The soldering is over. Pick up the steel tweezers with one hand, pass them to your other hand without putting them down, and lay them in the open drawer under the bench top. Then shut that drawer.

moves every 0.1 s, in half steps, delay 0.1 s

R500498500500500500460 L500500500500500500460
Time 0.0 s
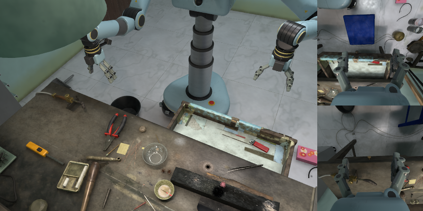C549 R421676451500600500587500451104e458645517 L600673420500600499587500451104e656639472

R517494487498506491460 L492498483500488503460
R543486467498516478460 L481494456499468508460
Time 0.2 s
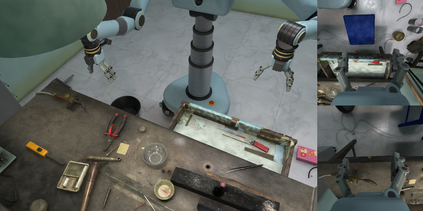C549 R421676451501600500587499451100e458645516 L600673420499600499588500452101e656639472

R568478447497524467460 L470492429498450514460
R584470435498528458460 L463490410498438517460
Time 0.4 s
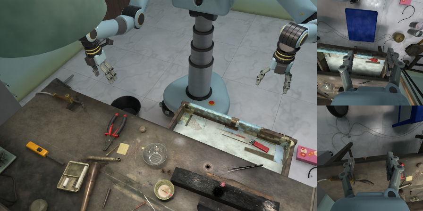C549 R427675446511599499583490445076e458642514 L597672414495600499594504466077e652643471

R593464433497532454461 L457486402498434517460
R597458435499534453500 L454484402498432517500
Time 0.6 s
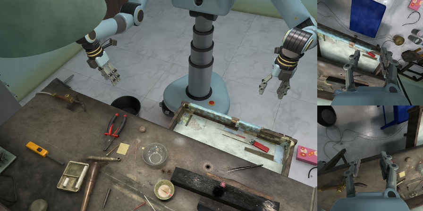C549 R437671439526596497574478436047e458636510 L593671404489599497599511489048e643647466

R598456437500534452500 L454482402497432515500
R598456434499534450500 L456478400498432514500
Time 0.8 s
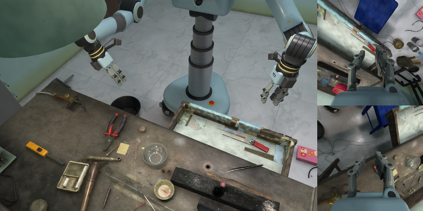C549 R447667432542591492560466427030e458630507 L588670393484599494598517514030e633649461

R597456432499534450500 L456476400500432513500
R594456432499534450500 L455472403499432511500
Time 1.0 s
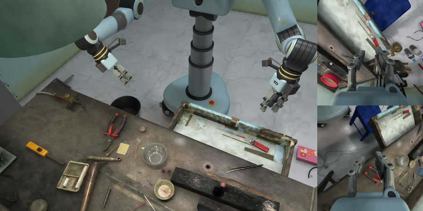C549 R458663425556582486543457421030e459625505 L583667382481598491590522538030e623648455

R591456435500532452500 L452466406500432510500
R586458438500532454500 L450460410502432509500
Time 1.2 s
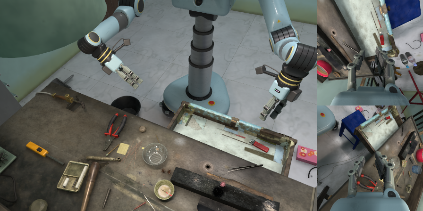C549 R468658417568571479525451416030e461621503 L578664372479597487577525559030e613644450

R573462444501528459500 L447454415502430506500
R558470455501522466500 L445450419502426503500
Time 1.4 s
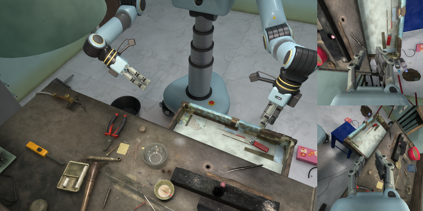C549 R477654411575559472508449414030e463619501 L573660362480597484559525577030e604638444

R535478470500514480500 L445446426500426503500
R516492488498506491500 L447446435497428500500
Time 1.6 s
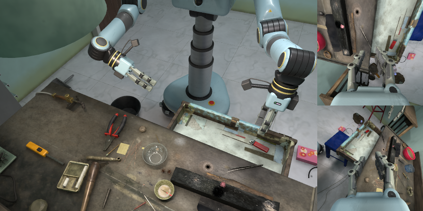C549 R482651406579551467496450413030e464616500 L567655353483597481535524591030e594628440

L456450450496438498500
L464456467492450496500
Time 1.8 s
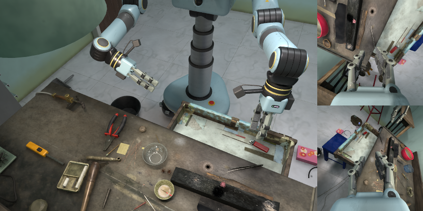C549 R483650405580549466494450414030e465616500 L561650347489597478511524597030e585615437

L478472479492466496500
L491488489
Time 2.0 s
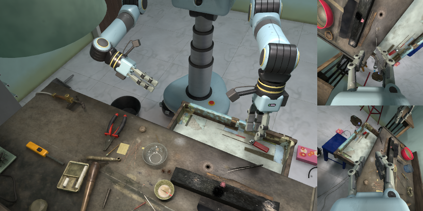C549 R483650405580549466494449414030e465617500 L558646344494596474496526597030e580604436

hold
hold
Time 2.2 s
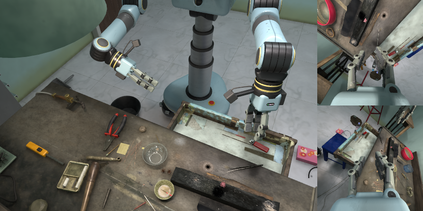C549 R483650405580549466494449414030e465617500 L557645344496596473492527596030e579600436

hold
hold
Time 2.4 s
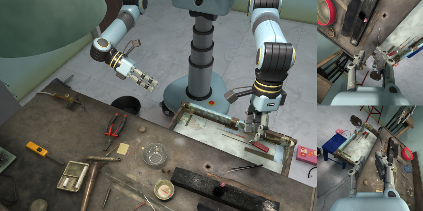C549 R483650405580549465494449414030e465617500 L557645343496596473492527596030e579600436

hold
R500498503
hold
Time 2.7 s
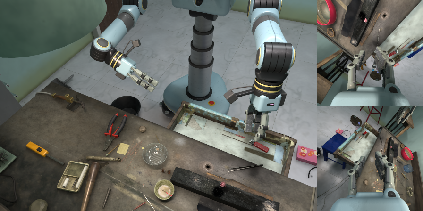C549 R483650405580549465494449414030e465617500 L557645343496596473492527596030e579600436

hold
hold
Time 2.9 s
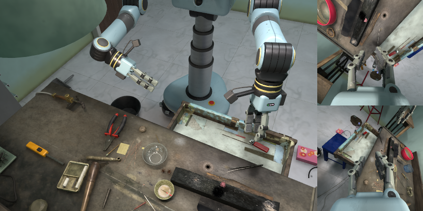C549 R483650406580549466494449414030e465618500 L557645343496596473492527596030e579600436

hold
R500506500e500514500 L501508502e500510500
R500520500e500534500 L501520502e500532497
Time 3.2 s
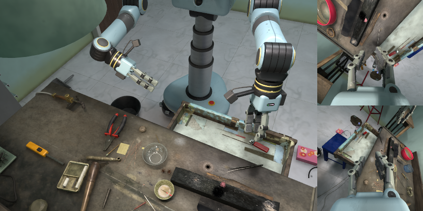C549 R483650406580549466494449414030e465618500 L557645343496596472492527596030e579600436

R500536500502500499500e502554499 L500536500e499554496
R500544500e502566499 L500546500e499568496
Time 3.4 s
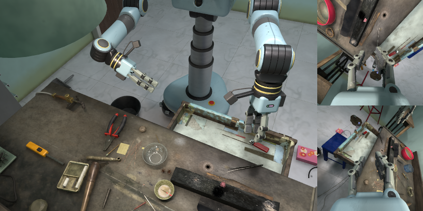C549 R483652406580549465494449414030e465621500 L558647343496596473492527596030e579603436

R501554502e502568499 L500554500e501574494
R501550502e502564499 L500550503500500500500e501568494
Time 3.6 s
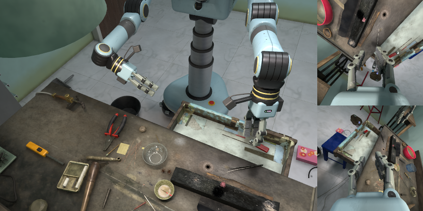C549 R483658406580549466494450414030e465628500 L557652343496596473492527596030e579611435

R500542500e502560499 L500544503e499560496
R500540500e502560499 L501540502e501558494
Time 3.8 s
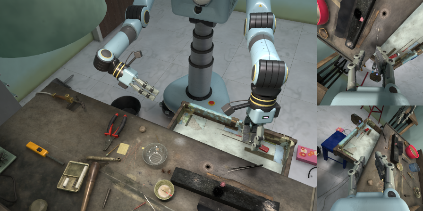C549 R483664406580549466494450414030e466635500 L557658343496596473492527596030e579619435

R501542502e502562499 L501540502e501558494
R501538502e502560499 L500538500e501556494
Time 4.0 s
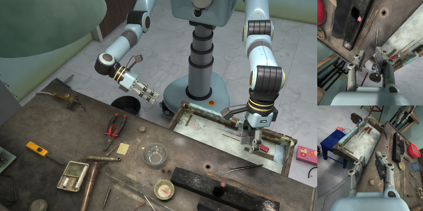C549 R483668406580549466494450414030e466641500 L557663343496596473493527596030e579625434

R500536500e500558497 L500538500e501554494
R500538500e500560497 L501538502e501556494
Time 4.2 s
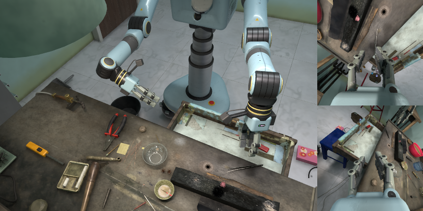C549 R483673406580549466494450414030e466648500 L557667343496596473492527596030e579632434

R500538500e502560499 L501538502e501558494
R501538502e502560499 L501538502e501556494
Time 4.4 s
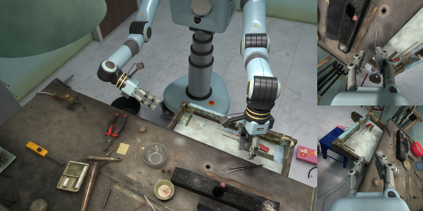C549 R483677406580549466494450414030e466655499 L557672343496596473492527596030e579638433

R501536502e502558499 L501538502e501554494
R500536500e500558497 L501536502e499554493
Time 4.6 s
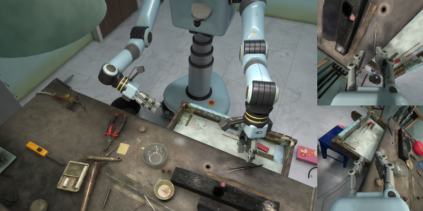C549 R483681406580549466494450414030e466661499 L557676343496596473492527596030e579645433

R500534500e500558497 L501534502e499554493
R501528502e502558496 L500528503e499552493
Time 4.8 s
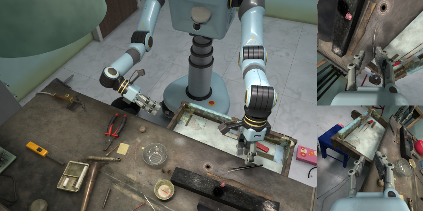C549 R483685406580549466494450414030e466667499 L557680343496596473492527596030e579651432

R501516502e502546496 L498516501e499538493
L498502501
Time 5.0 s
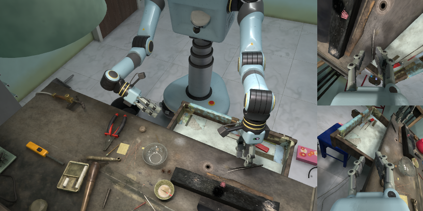C549 R483689406580549466494450414030e466674498 L558684343496596473492527596030e579657431

R501496502
hold
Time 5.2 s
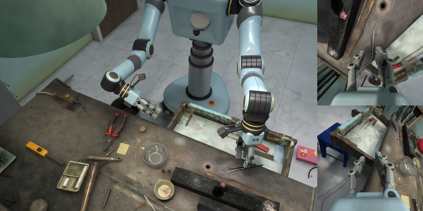C549 R483690405580549466494450414030e466676498 L557684343496596473492527596030e579659430

L501504502
hold
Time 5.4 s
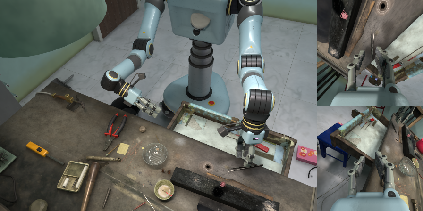C549 R483689406580549466494450414030e466676498 L557684343496596473492527596030e579659430

L501502502501498502496
L502520499509494498500
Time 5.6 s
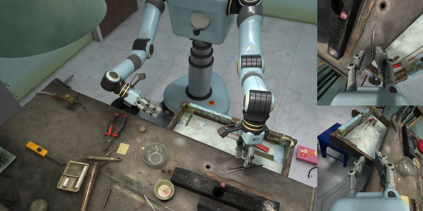C549 R483689406580549466494450414030e466676498 L557684343496596473492527596030e579659430

L505538496519492495500
L503544498516494495500
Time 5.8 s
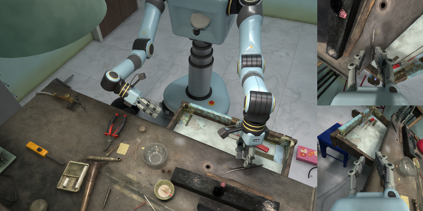C549 R483689406580549466494450414030e466676498 L558686343496597475491524597026e578657430

L503538498510496497500
L502532496
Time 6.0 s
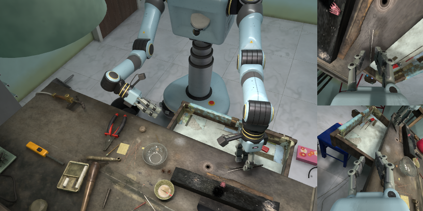C549 R483689406580549466494450414030e466676498 L558691343499598482489517598026e577650429

L500522497
hold
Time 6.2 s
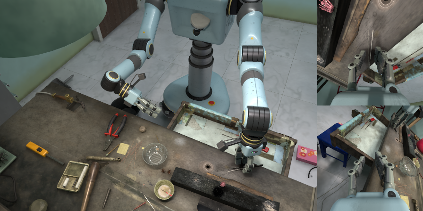C549 R483689406580549466494450414030e466676498 L558695342499599485488515598026e576645428

L500512497
L500512497500500500474
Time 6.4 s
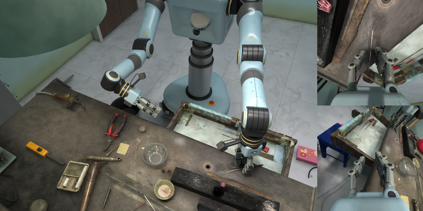C549 R483689406580549466494450414030e466676498 L558695342500599485488515598026e576645429

hold
hold
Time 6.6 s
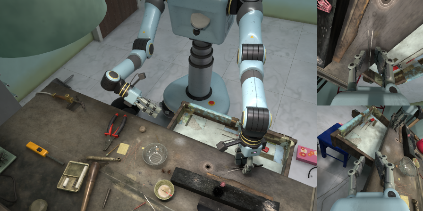C549 R483689406580549466494450414030e466676498 L558695343500599485488515598024e576644428

hold
hold
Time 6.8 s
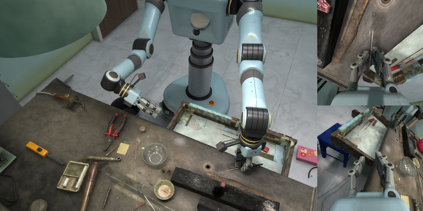C549 R483689406580549466494450414030e466676498 L558695342500599485488515598003e576644428

hold
hold
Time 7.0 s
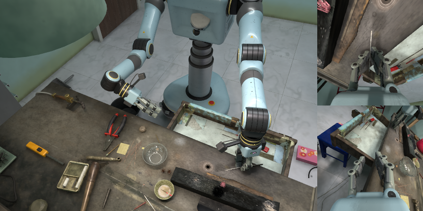C549 R483689406580549466494450414030e466676498 L558696342500599485488515598002e576644428

hold
L496488501499514496500
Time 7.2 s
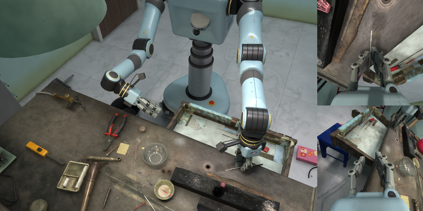C549 R483689406580549466494450414030e466676498 L558696342500599485488515598002e576644428

L489470509499530488500
L480462520500550480500
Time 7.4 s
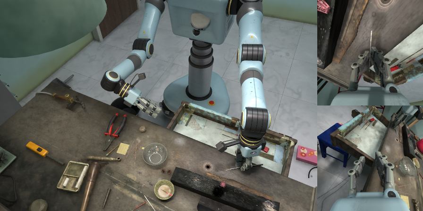C549 R483689406580549466494450414030e466676498 L558695342500599485492515599002e575645429

L473470531502564473500
L468480540504574472500
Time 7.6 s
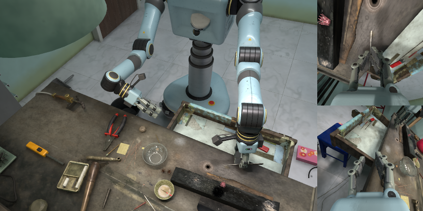C549 R483689406580549466494450414030e466676498 L556691344505599484510516598002e573648429

R500500500 L466486547503580475500
L465490550503584478500
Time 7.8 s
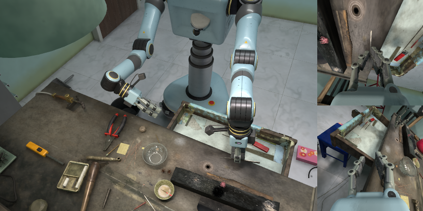C549 R483689406580549466494450414030e466676498 L552688348511598482538513592002e570654431

L465494550501584482500
L463494547497584487500
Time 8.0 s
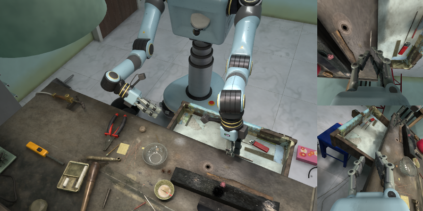C549 R483689406580549466494450414030e466676498 L549687353513597479565508575002e568662434

L465494543493582491500
L464494538489580493500
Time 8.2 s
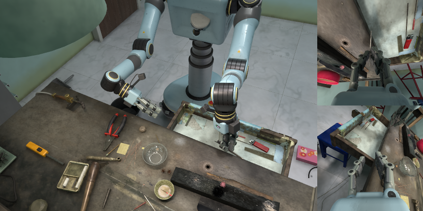C549 R483689406580549466494450414030e466676498 L545687358510596473586505551002e567670438

L461498538488580491500
L457500543486580488500
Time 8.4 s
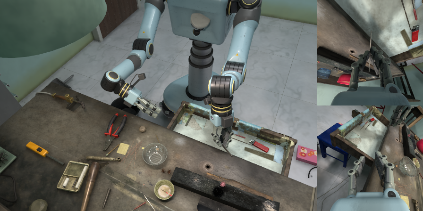C549 R483689406580549466494450414030e466676498 L541686362504594467597504524002e567677441

L455502550485580487500
L456508557487582483500
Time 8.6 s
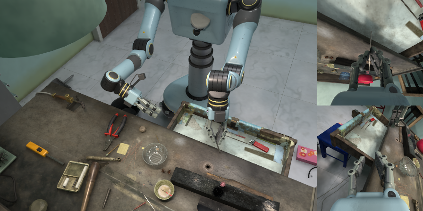C549 R483689406580549466494450414030e466676498 L536686367498592461600500494002e566682445

L455516563488582479500
L456522567488580474500
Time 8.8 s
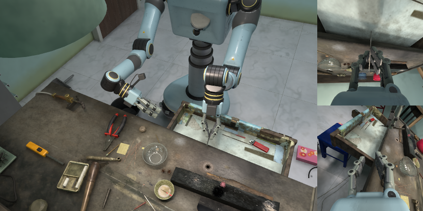C549 R483689406580549466494450414030e466676498 L531687373491590458593492464002e565688450

L460526569488580474500
L461530568486582475500
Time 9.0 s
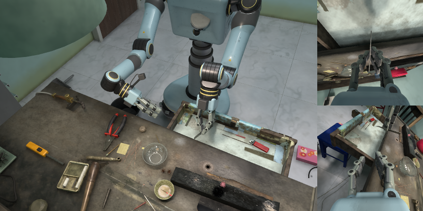C549 R483689406580549466494450414030e466676498 L526689380487589457577482439002e562693455

L463530564483580478500
L466528554481572482500
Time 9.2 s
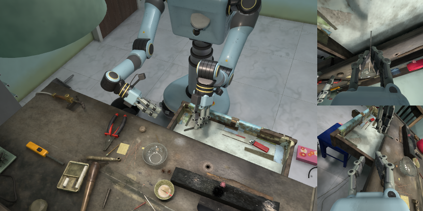C549 R483689406580549466494450414030e466676498 L522692387482588456553471420002e560698462

R504500502 L472524545482564486500
R525504496500496500500 L479518534484550492500
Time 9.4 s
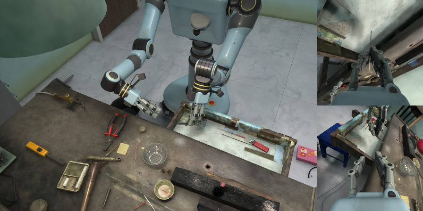C549 R483689406580549466494450414030e466676498 L519695393476586456527462412002e559702469

R548506490503492500500 L484512525486538495500
R553506490506492501500 L491506512492520496500
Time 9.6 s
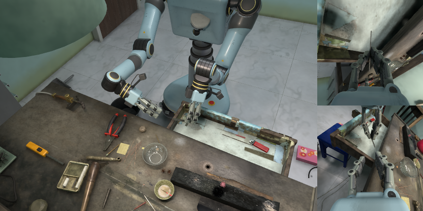C549 R485690405581549467495450414030e467676498 L516698397470585456508456411002e559705474

R542506493504494499500 L496502505497506500500
R522504496
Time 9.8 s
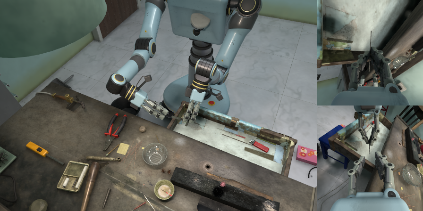C549 R491691404582550471498452412030e470673496 L515698399468583455499453412002e559706476

hold
R501498502
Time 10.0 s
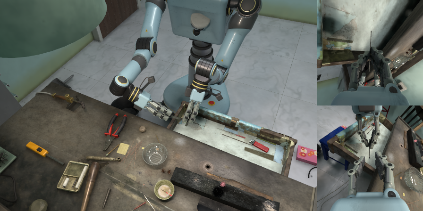C549 R494691403582550472499453412030e471672495 L515699399467583455499452412002e559706476

hold
R503500500500500500488
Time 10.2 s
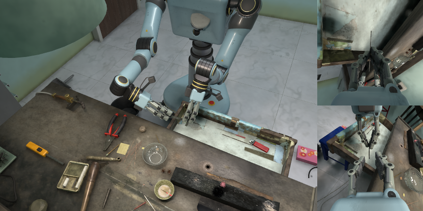C549 R494691403582550472499452412030e471672495 L515699399467583455499452412002e559706476

R513506497500498500500
R525510496500498497500
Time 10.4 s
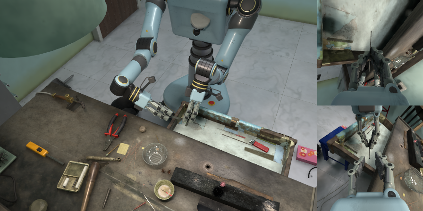C549 R494691403582550472499453412028e471672495 L515699399467583455499452412002e559706476

R532512495499498496500
R530512497
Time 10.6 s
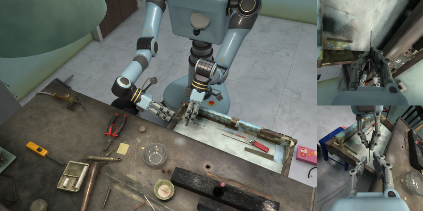C549 R497692403583549473499453412018e472672494 L515699399467583455499452412002e559706476

R519506498499498498500
R506502501
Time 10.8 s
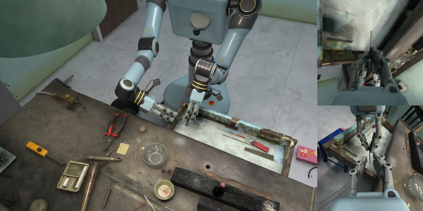C549 R500694402584548473499452412018e474672494 L515699399467583455499452412002e559706476

hold
R498500501500500500482
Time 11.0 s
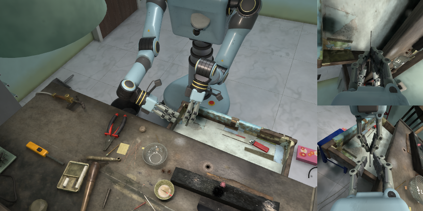C549 R501694402584548474500452412018e474672494 L515699399467583455499452412002e559706476

hold
hold
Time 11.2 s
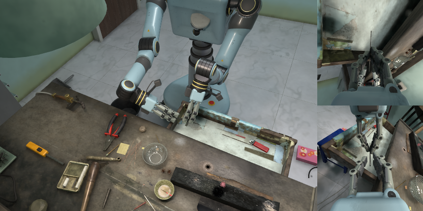C549 R501694402584547474500452412014e474672494 L515699399467583455499452412002e559706476

hold
hold
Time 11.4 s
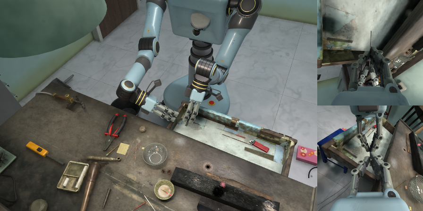C549 R501694402584547474500452412003e474672494 L515699399467583455499452412002e559706476

hold
hold
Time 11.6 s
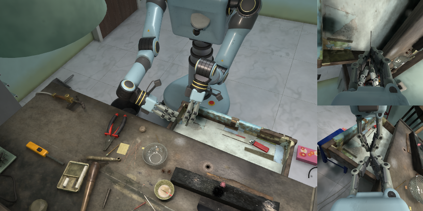C549 R501694402584547474500452412002e474672494 L515699399467583455499452412002e559706476

hold
L500498500500500500528
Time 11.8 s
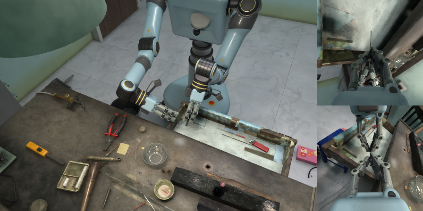C549 R501694402584547474500452412002e474672494 L515699399467583455499452412002e559706476

hold
hold
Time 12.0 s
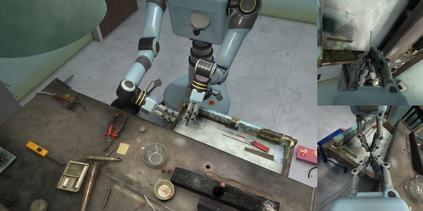C549 R501694402584547474500452412002e474672494 L515698399467583455499452412008e559706476

R501498502
hold
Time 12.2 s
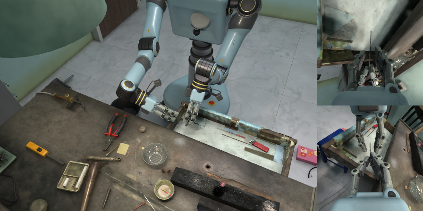C549 R501694402584548474500452412002e474672494 L515698399467583455499453412030e559706476

hold
L511488507498506497500
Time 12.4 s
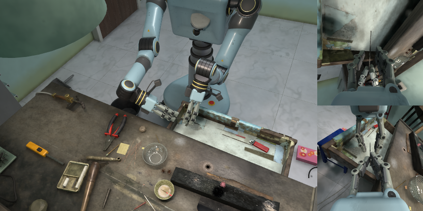C549 R501694402584548474500452412002e474672494 L515698399467583455499452412030e559706476

L527468522492516493500
R506502501506504498500 L546462530485536487500
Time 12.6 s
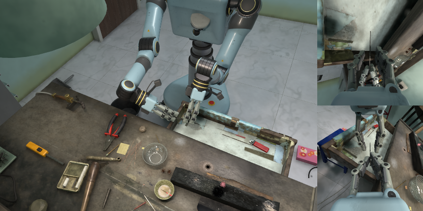C549 R501694402584547474500452412002e474672494 L516697400467583455496451413030e559706476

R513508500515508496500 L563476529473558478500
R523514497525510496500 L578494528465570471500
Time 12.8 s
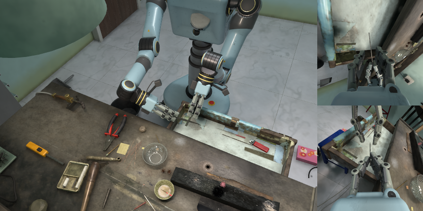C549 R502695402584547474497455411002e474672494 L522693403465582454479445419030e562707475

R529516495532514495500 L583502529460572468500
R529518495534516494500 L584506531457574467500
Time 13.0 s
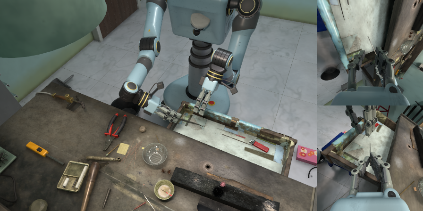C549 R504697402584549475493465407002e475671494 L531692406461579452453439436030e574711474

R525518496530514497500 L583510532457574467500
R518514494526510498500 L579514533460572465500
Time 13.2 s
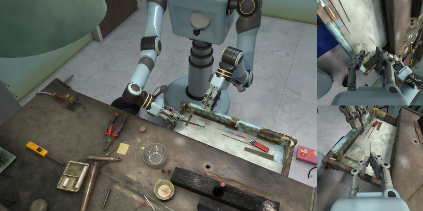C549 R507699401583550477487477403002e477670493 L539693410458576450432437463030e591713473

R515512493519508498500 L573516532462568464500
R511510494513508500500 L563522529465566464500
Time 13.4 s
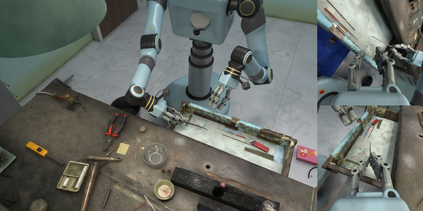C549 R509701400583551479483486402002e477666491 L548695413455574450417444491030e615710473

L552538528469562466500
R502500499502502499500 L537550522475552471500
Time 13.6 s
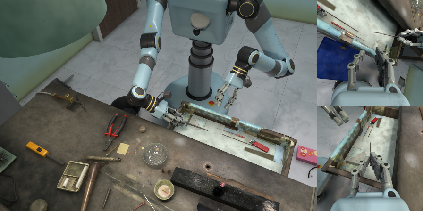C549 R510702400583552479481490402002e477663490 L554698416454574451412457518030e637700474

L520556512487532483500
R498500501500500500500 L509550505494514492500
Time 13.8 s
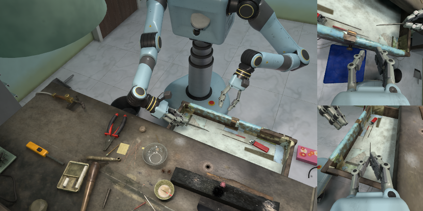C549 R510702400583552478480491402002e477663490 L558704418453574452412468536030e651690476

L502528503
hold
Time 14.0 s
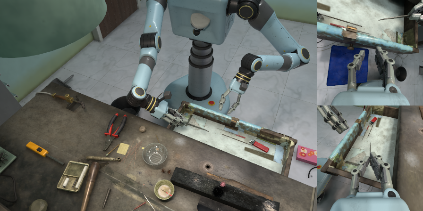C549 R510702400583552478480491402002e477663490 L558709418453575453413470540030e652690479

hold
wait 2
R503508500
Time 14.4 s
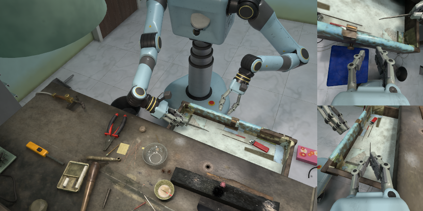C549 R510702400583552478480491402002e477663490 L558709418453575453413470540030e652691480

R506518501
R507520502501502502500
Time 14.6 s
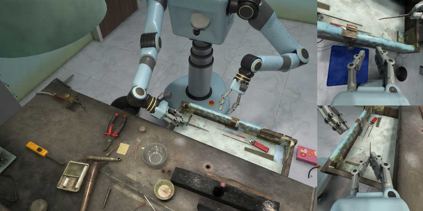C549 R511703400583552478480491402002e477663490 L558709418453575453413470540030e652691480

R505516504
R505514504
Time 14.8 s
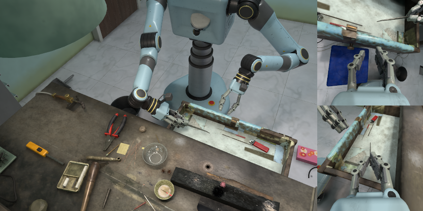C549 R511705400582552478480491402002e478664490 L558709418453575453413470540030e652691480

R501510502
R501506502
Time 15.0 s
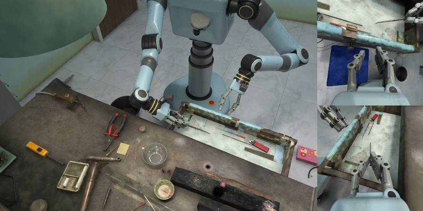C549 R512707400582553478480491402002e478665491 L558709418453575453413470540030e652691480

hold
hold
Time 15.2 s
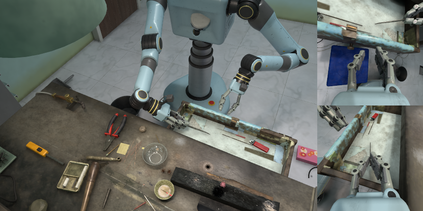C549 R512707400582553478480491403002e478665491 L558709418453575453413470540030e652691480

hold
R500498500500500500516
hold
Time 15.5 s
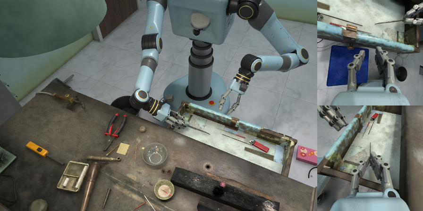C549 R512707400582553478480491403002e478665491 L558709418453575453413470540030e652691480

hold
hold
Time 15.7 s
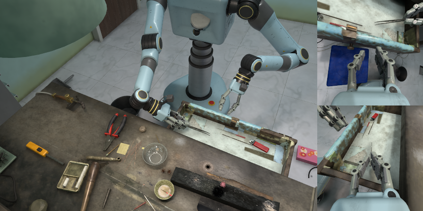C549 R512707400582553478480491402009e478665491 L558709418453575453413470540030e652691480

hold
hold
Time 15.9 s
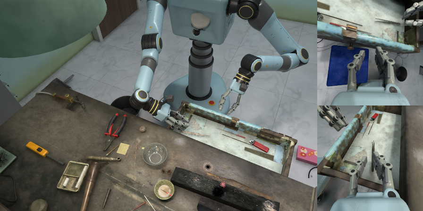C549 R512707400582553478480491402018e478665491 L558709418453575453413470540030e652691480

hold
hold
R494492502
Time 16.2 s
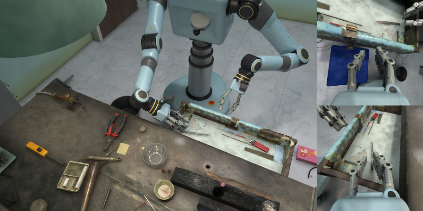C549 R512707400582553478480491403018e478665491 L558709418453575453413470540030e652691480

R485478504
R470464510502498499500
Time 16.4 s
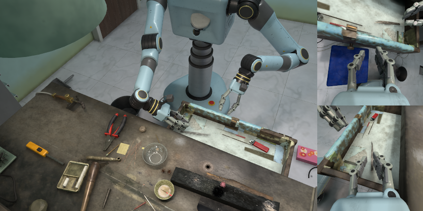C549 R512707400582553478480491402018e478665491 L558709418453575453413470540030e652691480

R456458519
R443458524500498500540
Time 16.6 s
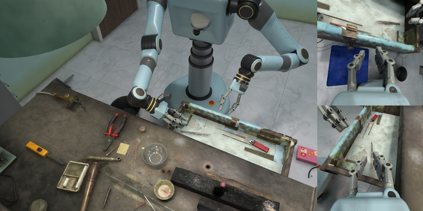C549 R509703401582553479480492402018e477667491 L558709418453575453413470540030e652691480

R436466532500500500540
R439470535500500500540
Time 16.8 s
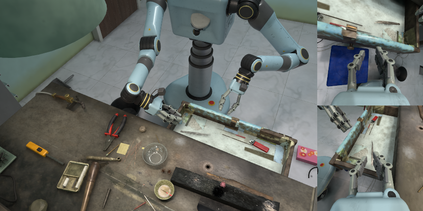C549 R502699404582553479480492402018e475670493 L558709418453575453413470540030e652691480

R448474530500500500534
R468480520
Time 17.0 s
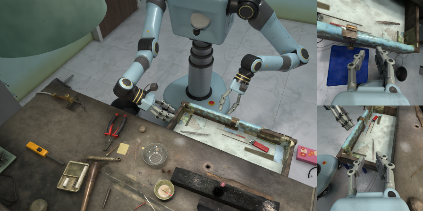C549 R495696407582553478480491402039e473674495 L558709418453575453413470540030e652691480

R485490509
hold
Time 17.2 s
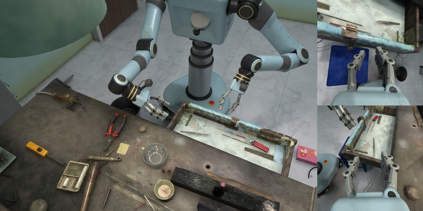C549 R491693410582553478480491402060e471675497 L558709418453575453413470540030e652691480

R501498502500500500500
hold
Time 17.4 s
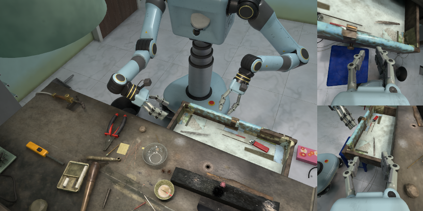C549 R491693410582553479480491402060e470675497 L558709418453575453413470540030e652691480

hold
hold
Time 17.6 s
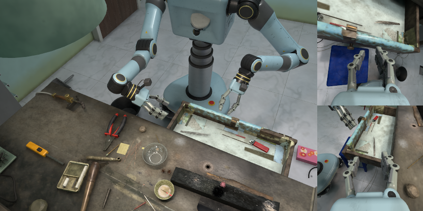C549 R491693410582553478480491402060e470676497 L558709418453575453413470540030e652691480

L492500486
L484502469
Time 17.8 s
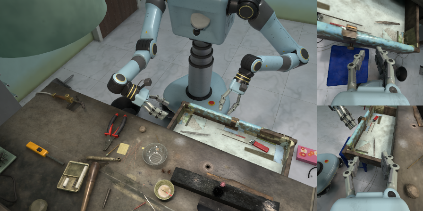C549 R491693410582553478480491402060e470676497 L558709418453575453413470540030e652691480

L474504457499500498500
L470506445498500497500
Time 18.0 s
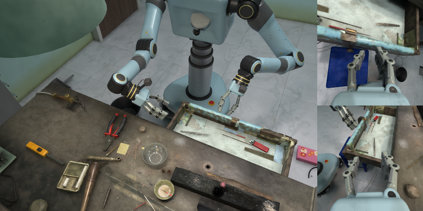C549 R491693410582553478480491402060e470676497 L556709415453575453413470540030e647696480

L460512429499500496500
L455516419499500496500
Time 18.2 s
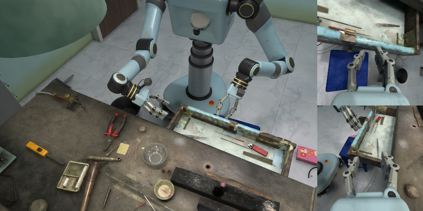C549 R491693410582553478480491402060e470676497 L553709410453574453413471540030e637703479

L452518416498500494500
L454522414499498493500
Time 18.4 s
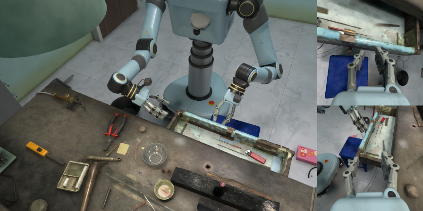C549 R491693410582553478480491402060e470676497 L548709401453574452413472541030e623709476

L458524419499498493500
L464526424
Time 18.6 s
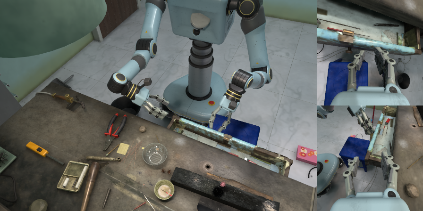C549 R491693411582553478480491402060e470676497 L542709392454574451413473542029e611711472

L468516436499498496500
L473504452
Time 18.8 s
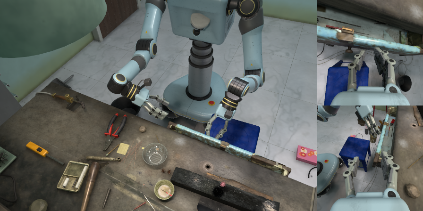C549 R491693410582553478480491402060e470676497 L538713384455575452413475542027e602711469

L480502465498498497500
L485500471
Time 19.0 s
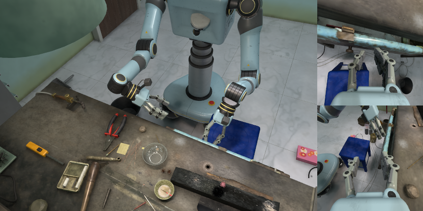C549 R491693410582553478480491402060e470676497 L535713379456576451412476541027e597709466

R500500500 L488500479
L491502482
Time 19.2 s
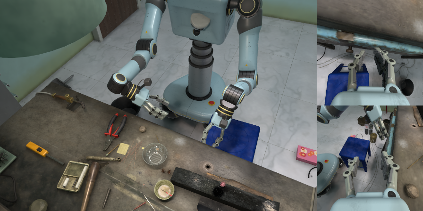C549 R491693410582553478480491402060e470676497 L534713376457576451412477541027e594708465

L496502488500500500500
hold
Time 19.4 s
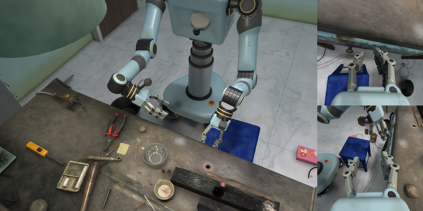C549 R491693410582553478480491402060e470676497 L533713374457576451412477541027e592708464

hold
L512494516
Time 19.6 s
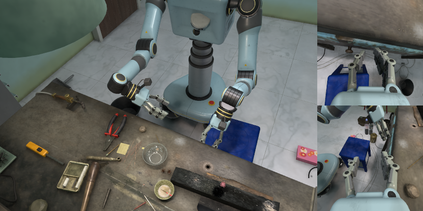C549 R491693410582553478480491402060e470676497 L533713374457576451412477542027e592707464

L526486540500498500540
L536480563500498500540
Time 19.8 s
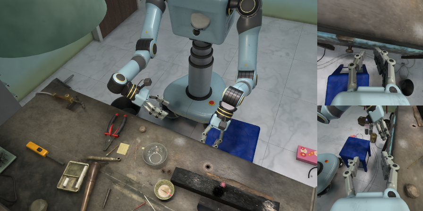C549 R491693410582553478480491402060e470675497 L533713375457576451412477542028e594708464

L538476572500500500540
L536478566500500500540
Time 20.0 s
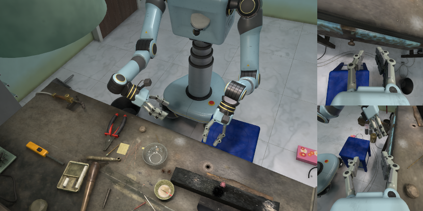C549 R491693410582553478480491402060e470675497 L537711382457575450412477541038e599710467

R500500500 L530482555502500499540
L517490532502500499539
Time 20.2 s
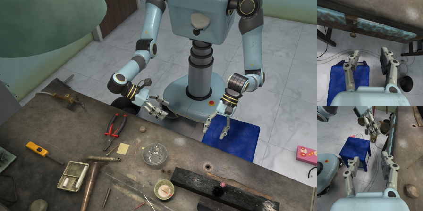C549 R491693410582553478480491402060e470675497 L541708389457575450412477541065e605711470

hold
L501500502
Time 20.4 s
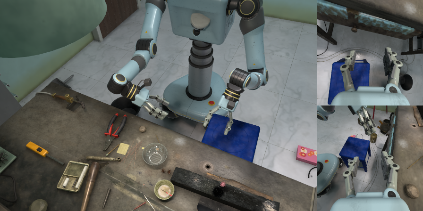C549 R491693410582553478480491402060e470675497 L543707393458575450412477541079e609711471

hold
hold
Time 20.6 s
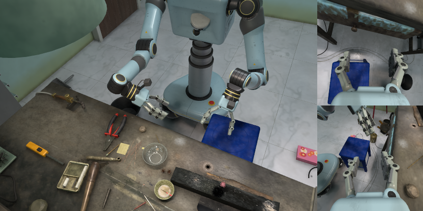C549 R491693410582553478480491402060e470675497 L543707393457576450412477541104e609711471

hold
hold
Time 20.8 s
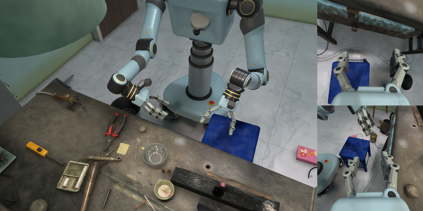C549 R491693410582553478480491402060e470675497 L543707393457576450412477541104e609711471

hold
hold
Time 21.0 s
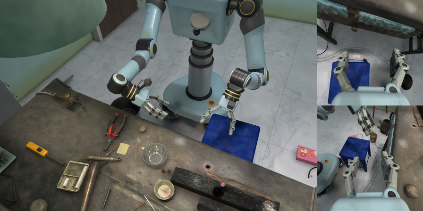C549 R491693410582553478480491402060e470675497 L543707393457576450412477541104e609711471

hold
hold
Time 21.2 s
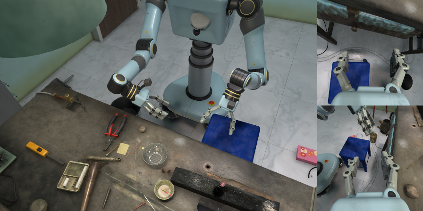C549 R491693410582553478480491402060e470675497 L543707393457576450412477541104e609711471

hold
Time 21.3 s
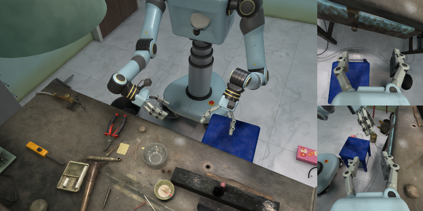C549 R491693410582553478480491402060e470675497 L543707393457576450412477541104e609711471

hold
hold
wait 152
done
